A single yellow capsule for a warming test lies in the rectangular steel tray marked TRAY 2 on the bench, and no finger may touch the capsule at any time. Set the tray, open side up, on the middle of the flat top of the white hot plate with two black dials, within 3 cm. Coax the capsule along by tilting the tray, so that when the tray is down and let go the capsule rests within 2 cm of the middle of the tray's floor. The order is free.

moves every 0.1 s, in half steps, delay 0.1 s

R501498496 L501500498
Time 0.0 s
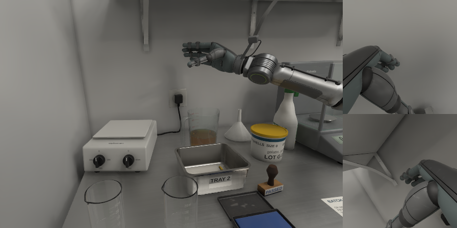C516 R515497430400507497494456590114t518487647i525624648m505625649r485625645l467623622e642532373 L486579195463497593593498537114t518513647i525376648m505376649r485375645l467377622e596540129

R498494495501502498500t500503501i500496501m500496500r500496500l500497501
R495490490501506496500t500507501i500493501m500493500r500493500l500495503
R491480479502512490500t500510501i500491500m500490500r500490500l500493504
R487474467503516482500t500511500i500491500m500490500r500490500
R487472448503518474500t500510500i500491500m500489500r500490500l501494503
R491478433505518463500t500510500i500490500m500489500r500490500l500494502
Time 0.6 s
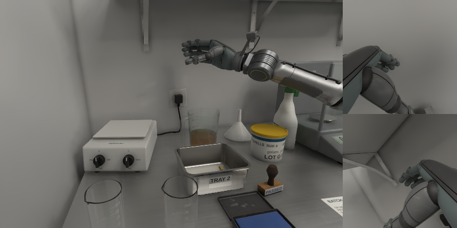C516 R514495427401513503497456590094t518500648i525612649m505612649r485612645l467614627e640533373 L486579195463497593593498537114t518513647i525376648m505376649r485375645l467377622e596540129

R498486420507514458500t500510500i500489500m500489500r500489500l500493503
R505496412509508454500t500511500i500489500m500490500r500489500l500491502
R512508411513500454500t500510500i500490500m500490500r500489500l500490501
R518516413516492452500t500509500i500490500m500490500r500490500l500490500
R522524418517486453500t500508500i500495500m500495500r500495500l500491500
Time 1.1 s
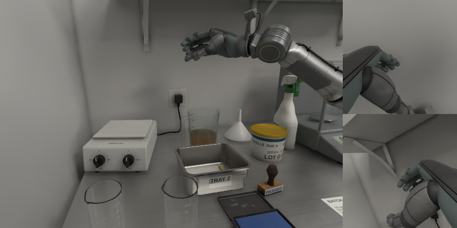C516 R514495414408537512493453588064t518515648i525596649m505597649r485597645l467601630e636535372 L486579195463497593593498537114t518513647i525376648m505376649r485375645l467377622e596540129

R524528424519482456500t500502500i500496500m500495500r500496500l500496500
R525532428522480459500t500503500l500496500
R525534433523476462500i500496500m500498500
R526536437524474464500t501511498i500493499m500497499
R525536443525472467500t500501500i500499500m500499500
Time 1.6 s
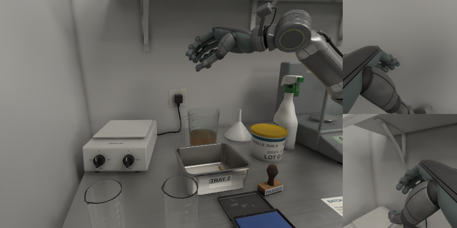C516 R519502399421561510469447579049t518522648i525589649m505589649r485590645l467592630e638535371 L486579195463497593593498537114t518513647i525376648m505376649r485375645l467377622e596540129

R528540448526470469500i500503500m500501500
R526542454526468471500i500504500
R528544459526466476500m500501500
R528544464525464477500
R529546468527464480500
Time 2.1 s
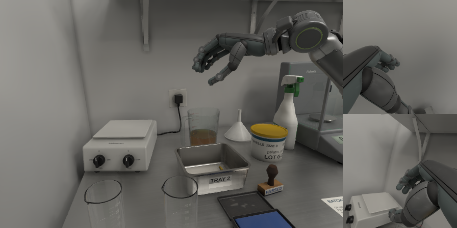C516 R524511389435575508443444560048t518523648i525589649m505589649r485589645l467592630e646534370 L486579195463497593593498537114t518513647i525376648m505376649r485375645l467377622e596540129

R531548475528462483500
R532554482528462483500
R535558487529462485500
R538562495529462485500
R542564501529464485500
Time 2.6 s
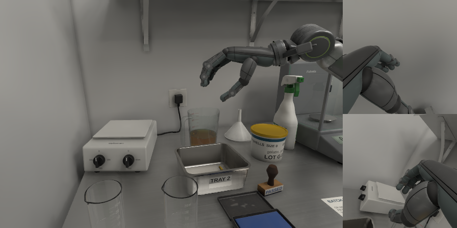C516 R531523384443582508422444528048t518523648i525589649m505589649r485589645l467592630e660530369 L486579195463497593593498537114t518513647i525376648m505376649r485375645l467377622e596540129

R545568504529464485500
R547570505530464483500
R547570500530464483500
R545566493528464483500
R540560485524462481500
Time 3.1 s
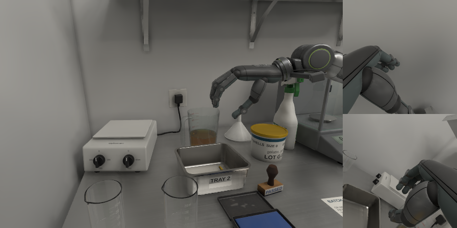C516 R539536385450586512414449499048t518523648i525589649m505589649r485589645l467592630e669526368 L486579195463497593593498537114t518513647i525376648m505376649r485375645l467377622e596540129

R534552476520462482500
R527552474517464483500
R519556471514468486500
R509558476511476489500
R501556481507484492500
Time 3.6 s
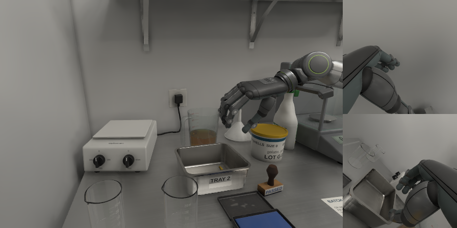C516 R546548381457589513412462471048t518523648i525589649m505589649r485589645l467592630e671527366 L486579195463497593593498537114t518513647i525376648m505376649r485375645l467377622e596540129

R497546486504490495500
R493536491
R494522493
hold
hold
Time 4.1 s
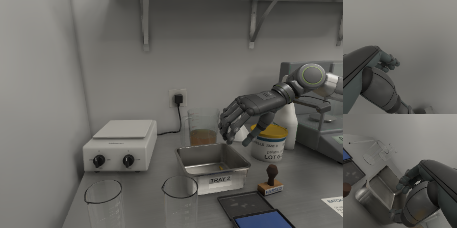C516 R546557379459590512414466463048t518523648i525589649m505589649r485589645l467592630e667534361 L486579195463497593593498537114t518513647i525376648m505376649r485375645l467377622e596540129

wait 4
R501496498
hold
hold
hold
R501500496t500501500
R501510498t500505500i500497500m500496500r500496500l500496500
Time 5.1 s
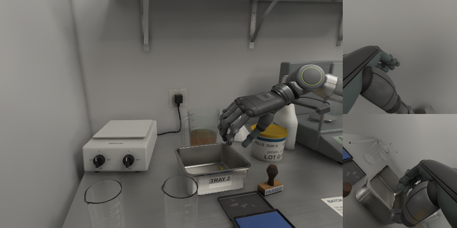C516 R546558378459590512414466463048t518523648i525589649m505589649r485589645l467592630e667535360 L486579195463497593593498537114t518513647i525376648m505376649r485375645l467377622e596540129

R501524498t500506500i500496500m500495500r500495500l500495500
R501548498500502500500t500506500i500496500m500495500r500495500l500495500
R499564497t500505500i500496500m500495500r500495500l500495500
R499570497t500505500i500496500m500495500r500495500l500495500
R497562497t500505500i500496500m500495500r500495500l500495500
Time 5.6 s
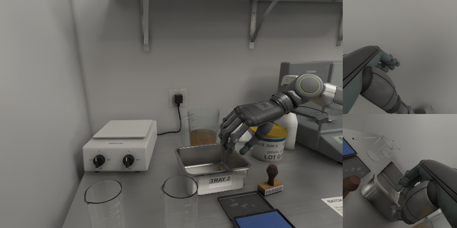C516 R546565378459590512413466464034t518531648i525583649m505582649r485582645l467584630e666538356 L486579195463497593593498537114t518513647i525376648m505376649r485375645l467377622e596540129

R499548497t500505500i500496500m500495500r500495500l500495500
R499532497t500505500i500496500m500495500r500495500l500495500
R501518498t500505500i500496500m500495500r500495500l500495500
Rt500505500i500496500m500495500r500495500l501494500
Rt500505500i500496500m500495500r500495500l501494500
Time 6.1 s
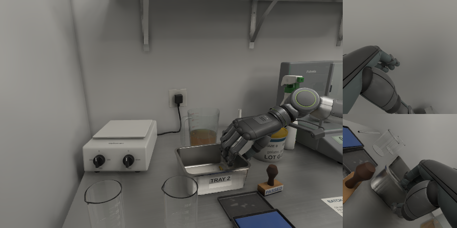C516 R545574378459590513413466464018t518539648i525577649m505574649r485574645l467576630e664543350 L486579195463497593593498537114t518513647i525376648m505376649r485375645l467377622e596540129

Rt499505500i500496500m500495500r500495500l500495500
Rt499505500i500496500m500495500r500495500l500495500
Rt500505500i500495500m500495500r500495500l500495500
Rt500506500i500495500m500495500r500495500l500495500
Rt500501499i500495500m500495500r500495500l500495500
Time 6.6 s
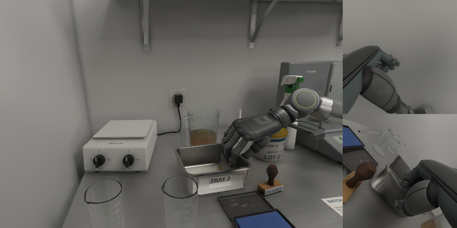C516 R545574378459590513413466464003t518546649i525569649m505565649r485565645l467567630e664544350 L486579195463497593593498537114t518513647i525376648m505376649r485375645l467377622e596540129

Rt500499499i500495500m500498500r500496500l500497500
Ri500495500m500500499
Ri500494500
Rt501508498i500497499m500497499r500497500l500497500
Rt501515495i500495497m500495499
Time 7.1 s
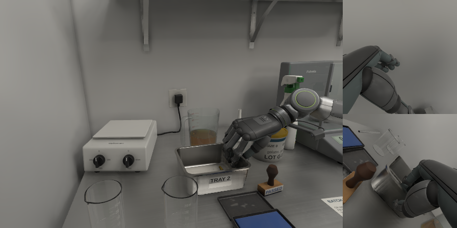C516 R545574378459590513413466464002t518545648i525564650m505564649r485562645l467564630e664544350 L486579195463497593593498537114t518513647i525376648m505376649r485375645l467377622e596540129

Rt502521493i499492496m500494498
Rt502519493r501496498l501498499
Ri499491496
hold
hold
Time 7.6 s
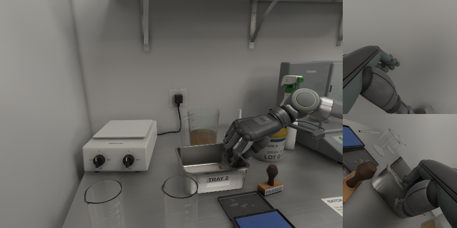C516 R545574378459590513413466464000t518548647i525565649m504562649r485560645l467561630e664544350 L486579195463497593593498537114t518513647i525376648m505376649r485375645l467377622e596540129

R501488498t501517494i500490496m501495498
R501474498
R501452498502502501500
R501430498503502499500
R503402499503500499500
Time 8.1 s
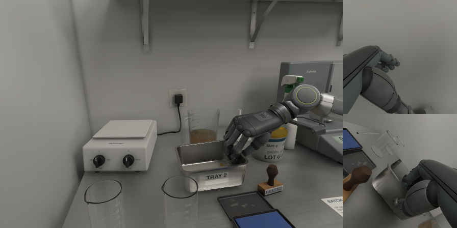C516 R545570378460591513413466464000t519547648i526565649m505562649r486559645l467561630e664542351 L486579195463497593593498537114t518513647i525376648m505376649r485375645l467377622e596540129

R508380496503498497500
R520366497506498496500
R536366496508498495500
R551380495510496495500
R563396496513494494500t498518493m500495497
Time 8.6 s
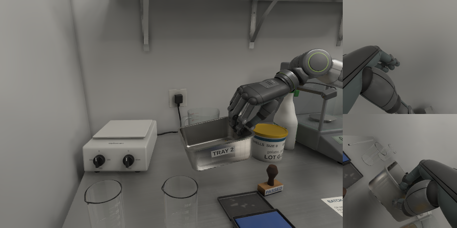C516 R549547379463591516412471462000t520547648i526565649m505562649r485560645l468560630e669528366 L486579195463497593593498537114t518513647i525376648m505376649r485375645l467377622e596540129

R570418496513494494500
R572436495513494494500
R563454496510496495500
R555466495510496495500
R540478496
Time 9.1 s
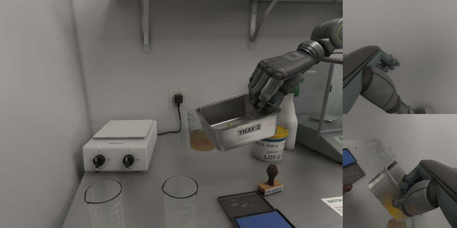C516 R564532379467591524412479457000t519547648i526565649m505562649r485561645l468560629e687489380 L486579195463497593593498537114t518513647i525376648m505376649r485375645l467377622e596540129

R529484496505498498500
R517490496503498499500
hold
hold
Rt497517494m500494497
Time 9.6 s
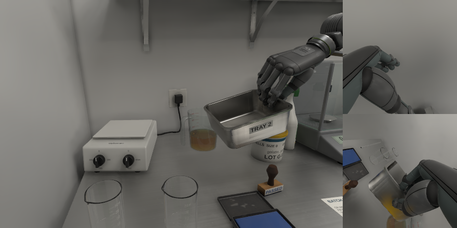C516 R567530379468591525413482455000t519547648i526565649m505562649r485561645l468560629e690478381 L486579195463497593593498537114t518513647i525376648m505376649r485375645l467377622e596540129

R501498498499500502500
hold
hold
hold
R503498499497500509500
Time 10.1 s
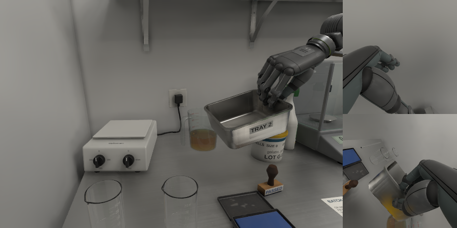C516 R568531379468591525413481455000t519547648i526565649m504562649r485561645l467560629e690477381 L486579195463497593593498537114t518513647i525376648m505376649r485375645l467377622e596540129

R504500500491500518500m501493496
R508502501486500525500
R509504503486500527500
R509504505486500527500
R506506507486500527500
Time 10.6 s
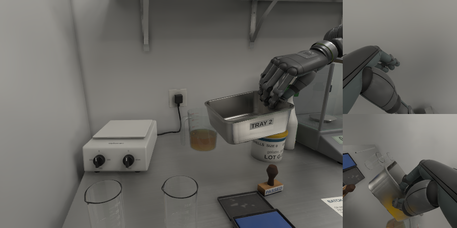C516 R568531379455588518416466457000t519547648i526565649m504562649r485561645l467560629e695474378 L486579195463497593593498537114t518513647i525376648m505376649r485375645l467377622e596540129

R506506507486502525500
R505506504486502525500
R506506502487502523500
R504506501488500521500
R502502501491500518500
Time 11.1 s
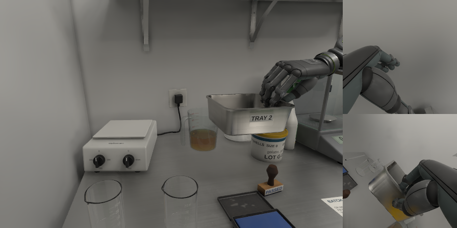C516 R569533380443582511422451461000t519547648i526565649m504562649r485561645l467560629e698478374 L486579195463497593593498537114t518513647i525376648m505376649r485375645l467377622e596540129

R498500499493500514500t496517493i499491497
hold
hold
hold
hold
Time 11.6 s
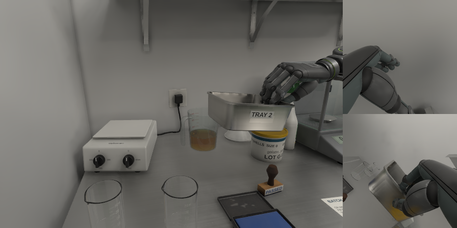C516 R569533381438578508426444463000t518547648i525565649m504562649r485561645l467560629e699484371 L486579195463497593593498537114t518513647i525376648m505376649r485375645l467377622e596540129

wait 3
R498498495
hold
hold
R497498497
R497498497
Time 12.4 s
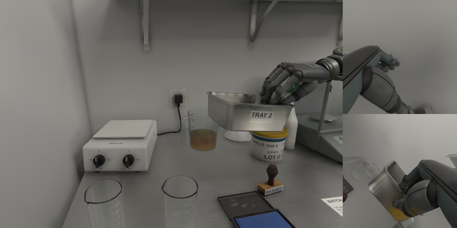C516 R569533380438578508426444463000t518547648i525565649m504562649r485561645l467560629e699484371 L486579195463497593593498537114t518513647i525376648m505376649r485375645l467377622e596540129

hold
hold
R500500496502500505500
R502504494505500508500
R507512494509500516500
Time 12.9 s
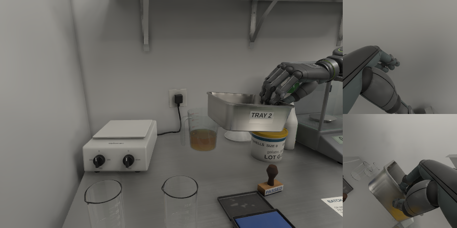C516 R569534380437577508426444463000t518547648i525565649m504562649r485561645l467560629e699485371 L486579195463497593593498537114t518513647i525376648m505376649r485375645l467377622e596540129

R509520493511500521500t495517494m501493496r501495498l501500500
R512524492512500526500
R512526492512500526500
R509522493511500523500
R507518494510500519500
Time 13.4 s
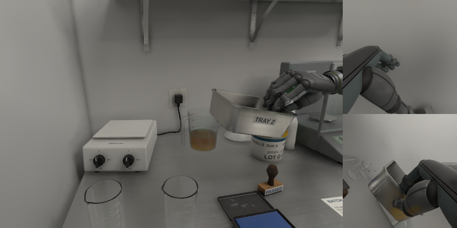C516 R571538380426566514435436458000t518546648i525565649m505562649r485561645l468561630e703497362 L486579195463497593593498537114t518513647i525376648m505376649r485375645l467377622e596540129

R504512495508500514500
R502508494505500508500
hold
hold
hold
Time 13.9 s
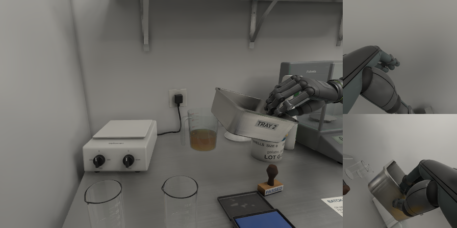C516 R571540379423561516439435455000t518546648i525565649m505562649r485561646l468561630e703502358 L486579195463497593593498537114t518513647i525376648m505376649r485375645l467377622e596540129

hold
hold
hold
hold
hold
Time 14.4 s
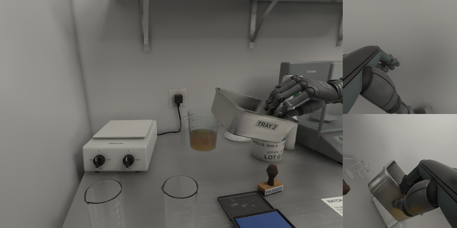C516 R571540379423561516439435455000t518546648i525565649m505562649r485561646l468561630e703502358 L486579195463497593593498537114t518513647i525376648m505376649r485375645l467377622e596540129

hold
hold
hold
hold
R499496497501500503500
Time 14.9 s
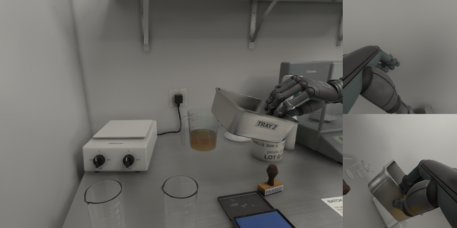C516 R571540379423561516439435455000t518546648i525565649m505562649r485561646l468561630e703502358 L486579195463497593593498537114t518513647i525376648m505376649r485375645l467377622e596540129

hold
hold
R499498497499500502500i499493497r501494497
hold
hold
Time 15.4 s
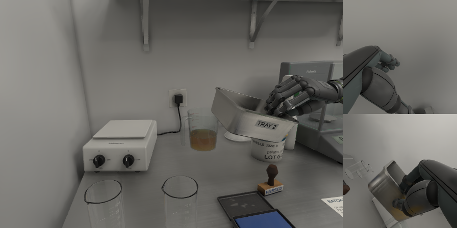C516 R571540379422561517439434455000t518547648i525565649m505562649r486560645l468561630e703502358 L486579195463497593593498537114t518513647i525376648m505376649r485375645l467377622e596540129

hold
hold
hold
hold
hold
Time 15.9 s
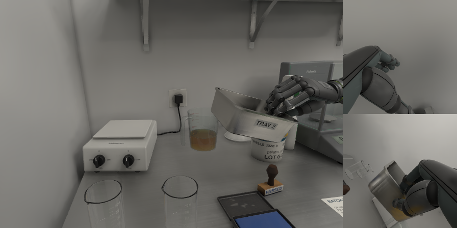C516 R571540379422561516439434455000t518547648i525565649m505562649r486560645l468561630e703502358 L486579195463497593593498537114t518513647i525376648m505376649r485375645l467377622e596540129

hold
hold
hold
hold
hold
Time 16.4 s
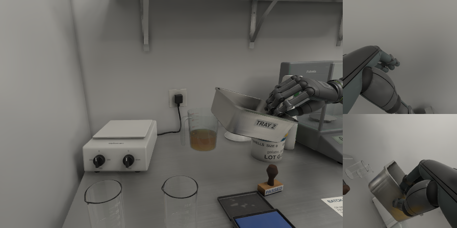C516 R571540379422561516439434455000t518547648i525565649m505562649r486560645l468561630e703502358 L486579195463497593593498537114t518513647i525376648m505376649r485375645l467377622e596540129

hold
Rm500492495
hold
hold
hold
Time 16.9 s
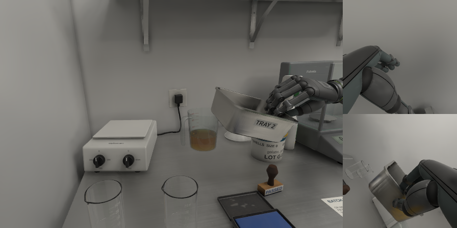C516 R571540379422561516439434455000t518547648i525565649m504562649r486560645l468561630e703502358 L486579195463497593593498537114t518513647i525376648m505376649r485375645l467377622e596540129

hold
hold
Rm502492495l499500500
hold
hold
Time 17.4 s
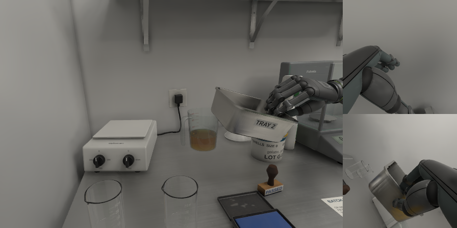C516 R571540379422561516439434455000t518547648i525565649m505562649r486560645l467560630e703502358 L486579195463497593593498537114t518513647i525376648m505376649r485375645l467377622e596540129

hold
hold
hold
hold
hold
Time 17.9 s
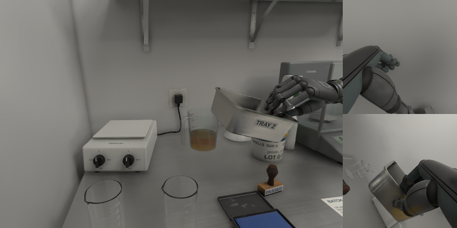C516 R571540379422561516439434455000t518547648i525565649m506562649r486560645l467561630e703502358 L486579195463497593593498537114t518513647i525376648m505376649r485375645l467377622e596540129

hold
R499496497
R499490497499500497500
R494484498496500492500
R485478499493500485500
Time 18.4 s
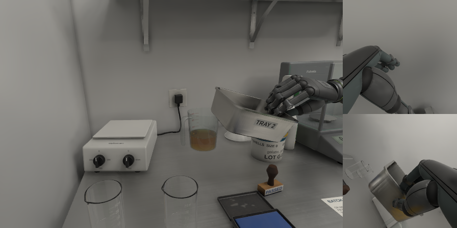C516 R571539379423562516439435456000t518547648i525565649m506562649r486560645l467561630e703502358 L486579195463497593593498537114t518513647i525376648m505376649r485375645l467377622e596540129

R477474500492500480500
R470470501491502478500 L499500497
R463472503492504482500
R456478503494506487500
R452484502495506492500
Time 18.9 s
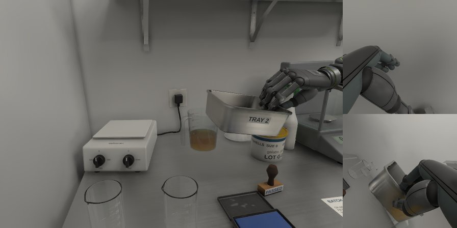C516 R567536380433573513429442459000t518547648i525565649m506562648r486560645l467561630e700494366 L486579195463497593593498537114t518513647i525376648m505376649r485375645l467377622e596540129

R448488502495506496500
R448490502497506497500
R446490501497506497500
R437490502498508495500
R424490504496510494500
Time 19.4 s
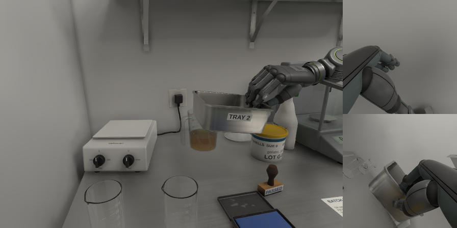C516 R557534381437576514425444464000t518547648i525565649m506562648r486560645l467561630e692503369 L486579195463497593593498537114t518513647i525376648m505376649r485375645l467377622e596540129

R412490508496512494500i500493498m500492496
R396490515496514494500
R379490521496514492500
R365490531496514492500
R358490539496512494500
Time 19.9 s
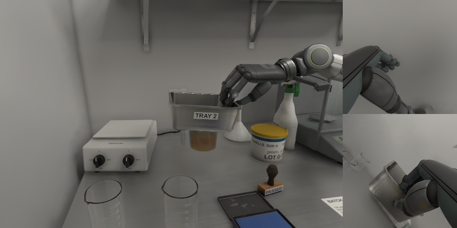C516 R538533384442580516420448471000t518547648i525565649m506562649r486560645l467561630e672522370 L486579195463497593593498537114t518513647i525376648m505376649r485375645l467377622e596540129

R358494550496510494500
R361496557497508497500
R367498564
R372502570500504500500
R375504577
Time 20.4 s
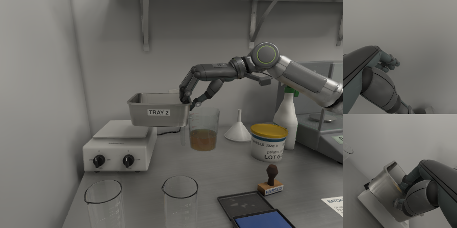C516 R510534396447583517416451478000t518547648i525565649m506562649r486560645l467561630e635536371 L486579195463497593593498537114t518513647i525376648m505376649r485375645l467377622e596540129

R378506582
R384506583
R392506579
R407516568
R426530556
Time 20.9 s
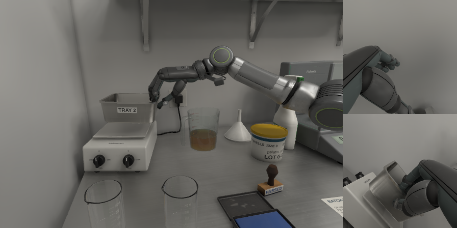C516 R485536412447583517416451478000t518547648i525565649m506562649r486560645l467561630e607532373 L486579195463497593593498537114t518513647i525376648m505376649r485375645l467377622e596540129

R449544539
R474550524
R489546513
R500538506
R504526501
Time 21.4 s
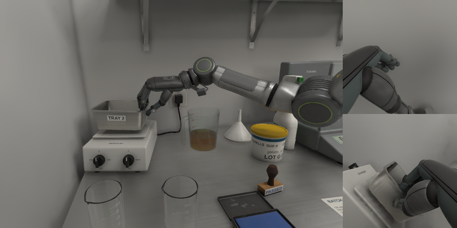C516 R476545418447583517416451478000t518547648i525565649m506561649r486559645l467561630e594528373 L486579195463497593593498537114t518513647i525376648m505376649r485375645l467377622e596540129

R504522500
R503514499
hold
R503512499
hold
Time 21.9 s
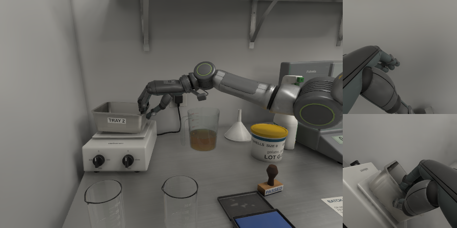C516 R476547418446582518416450478000t518547648i525565649m506562649r486559645l467561630e594529372 L486579195463497593593498537114t518513647i525376648m505376649r485375645l467377622e596540129

Rt497516493
hold
hold
hold
hold
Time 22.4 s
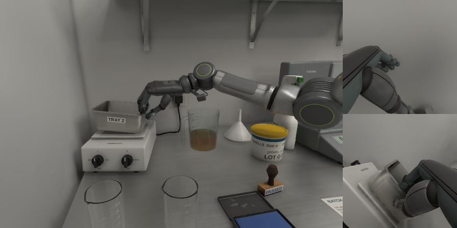C516 R476547418446582518416450478000t518548647i525566649m506562649r486559645l467561630e594529371 L486579195463497593593498537114t518513647i525376648m505376649r485375645l467377622e596540129

hold
hold
Rt497515495i499492497r500496498
hold
Rt498514495
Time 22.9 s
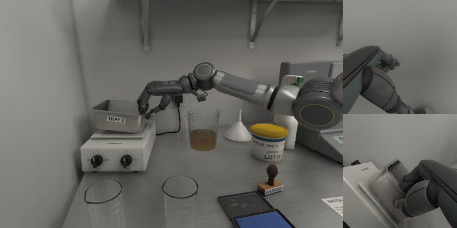C516 R476547418446582518416450478000t518548647i525566649m506562649r485559644l467561630e594530371 L486579195463497593593498537114t518513647i525376648m505376649r485375645l467377622e596540129

R504508501499500497500t499507498i500496499m500496498r501498499
Rt500500499i501500500m500499500r501500500
R506506502t500499500m500501500r500501500l500501500
R506506500i500500499
Rt500499500i499500499m500501499r500501500l500502500
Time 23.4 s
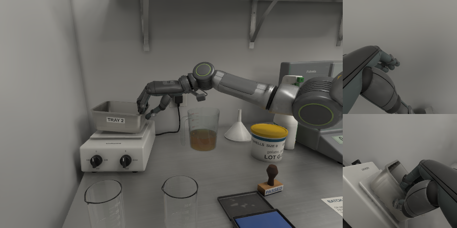C516 R476548418447583518416451478001t518546647i526568650m506563649r485561645l467562630e594529372 L486579195463497593593498537114t518513647i525376648m505376649r485375645l467377622e596540129

Rt500499500i499501500r500501500l500502500
Rt500495500i500504500m500506500r500506500l500504500
Rt500489500i500508500m500512500r500513499l501512500
R504498500t500487500i500511499m499514500r501511499l501519500
R503488499t500488500i500511499m499512500r500514500l501518500
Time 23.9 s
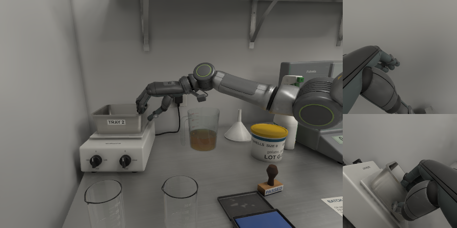C516 R476549419447583518416451478018t518538648i525575649m506573649r485571644l467572630e594529371 L486579195463497593593498537114t518513647i525376648m505376649r485375645l467377622e596540129

R503472499t500489501i500509500m499510501r500513501l501512500
R503456499t500489500i500509500m500510500r499513501l500510500
R505436498t500489500i500509500m500510500r500512500l500510500
R507420498t500489500i500510500m500511500r500512500l500510500
R518404498t500489500i500510500m500511500r500511500l500510500
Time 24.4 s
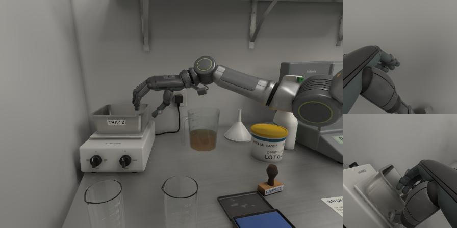C516 R477540418447583518416451478056t518518648i525592649m505592649r485593645l468596630e595527374 L486579195463497593593498537114t518513647i525376648m505376649r485375645l467377622e596540129

R533392497t500492500i500508500m500509500r500509500l500505500
R548394497t500496500m500505500l500505500
R562404495
R565424497
R561442497
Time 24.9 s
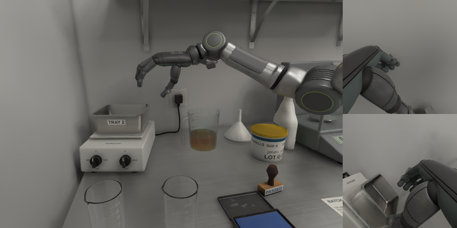C516 R484522418447583518416451478072t518511648i525600649m505601649r485601645l467604630e600523380 L486579195463497593593498537114t518513647i525376648m505376649r485375645l467377622e596540129

R548458497
R534470495500500500500
R520480497
hold
hold
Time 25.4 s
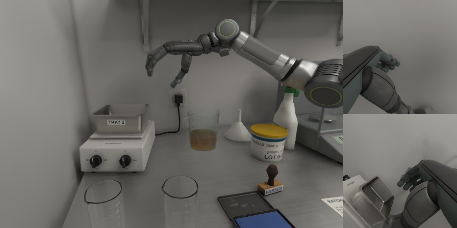C516 R492515418447583518416451478072t518511648i525600649m505601649r485602645l468604630e609519384 L486579195463497593593498537114t518513647i525376648m505376649r485375645l467377622e596540129

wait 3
R503498497
R505496498
hold
R504496500
hold
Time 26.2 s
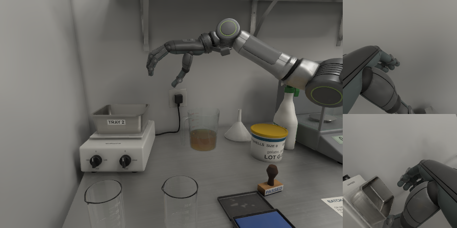C516 R493515418447583518416451478072t518511648i525600649m505601649r485602645l468604630e610519385 L486579195463497593593498537114t518513647i525376648m505376649r485375645l467377622e596540129

hold
hold
hold
hold
hold
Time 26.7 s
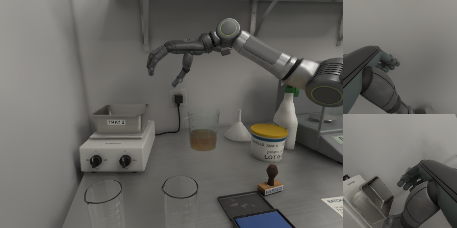C516 R493515418447583518416451478072t518511648i525600649m505601649r485602645l468604630e610519385 L486579195463497593593498537114t518513647i525376648m505376649r485375645l467377622e596540129

hold
hold
hold
hold
hold
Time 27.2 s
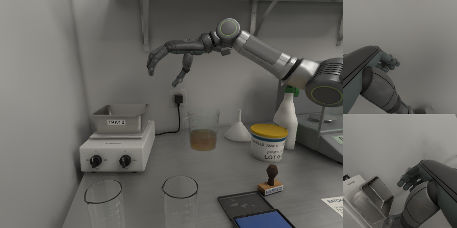C516 R493515418447583518416451478072t518511648i525600649m505601649r485602645l468604630e610519385 L486579195463497593593498537114t518513647i525376648m505376649r485375645l467377622e596540129

done
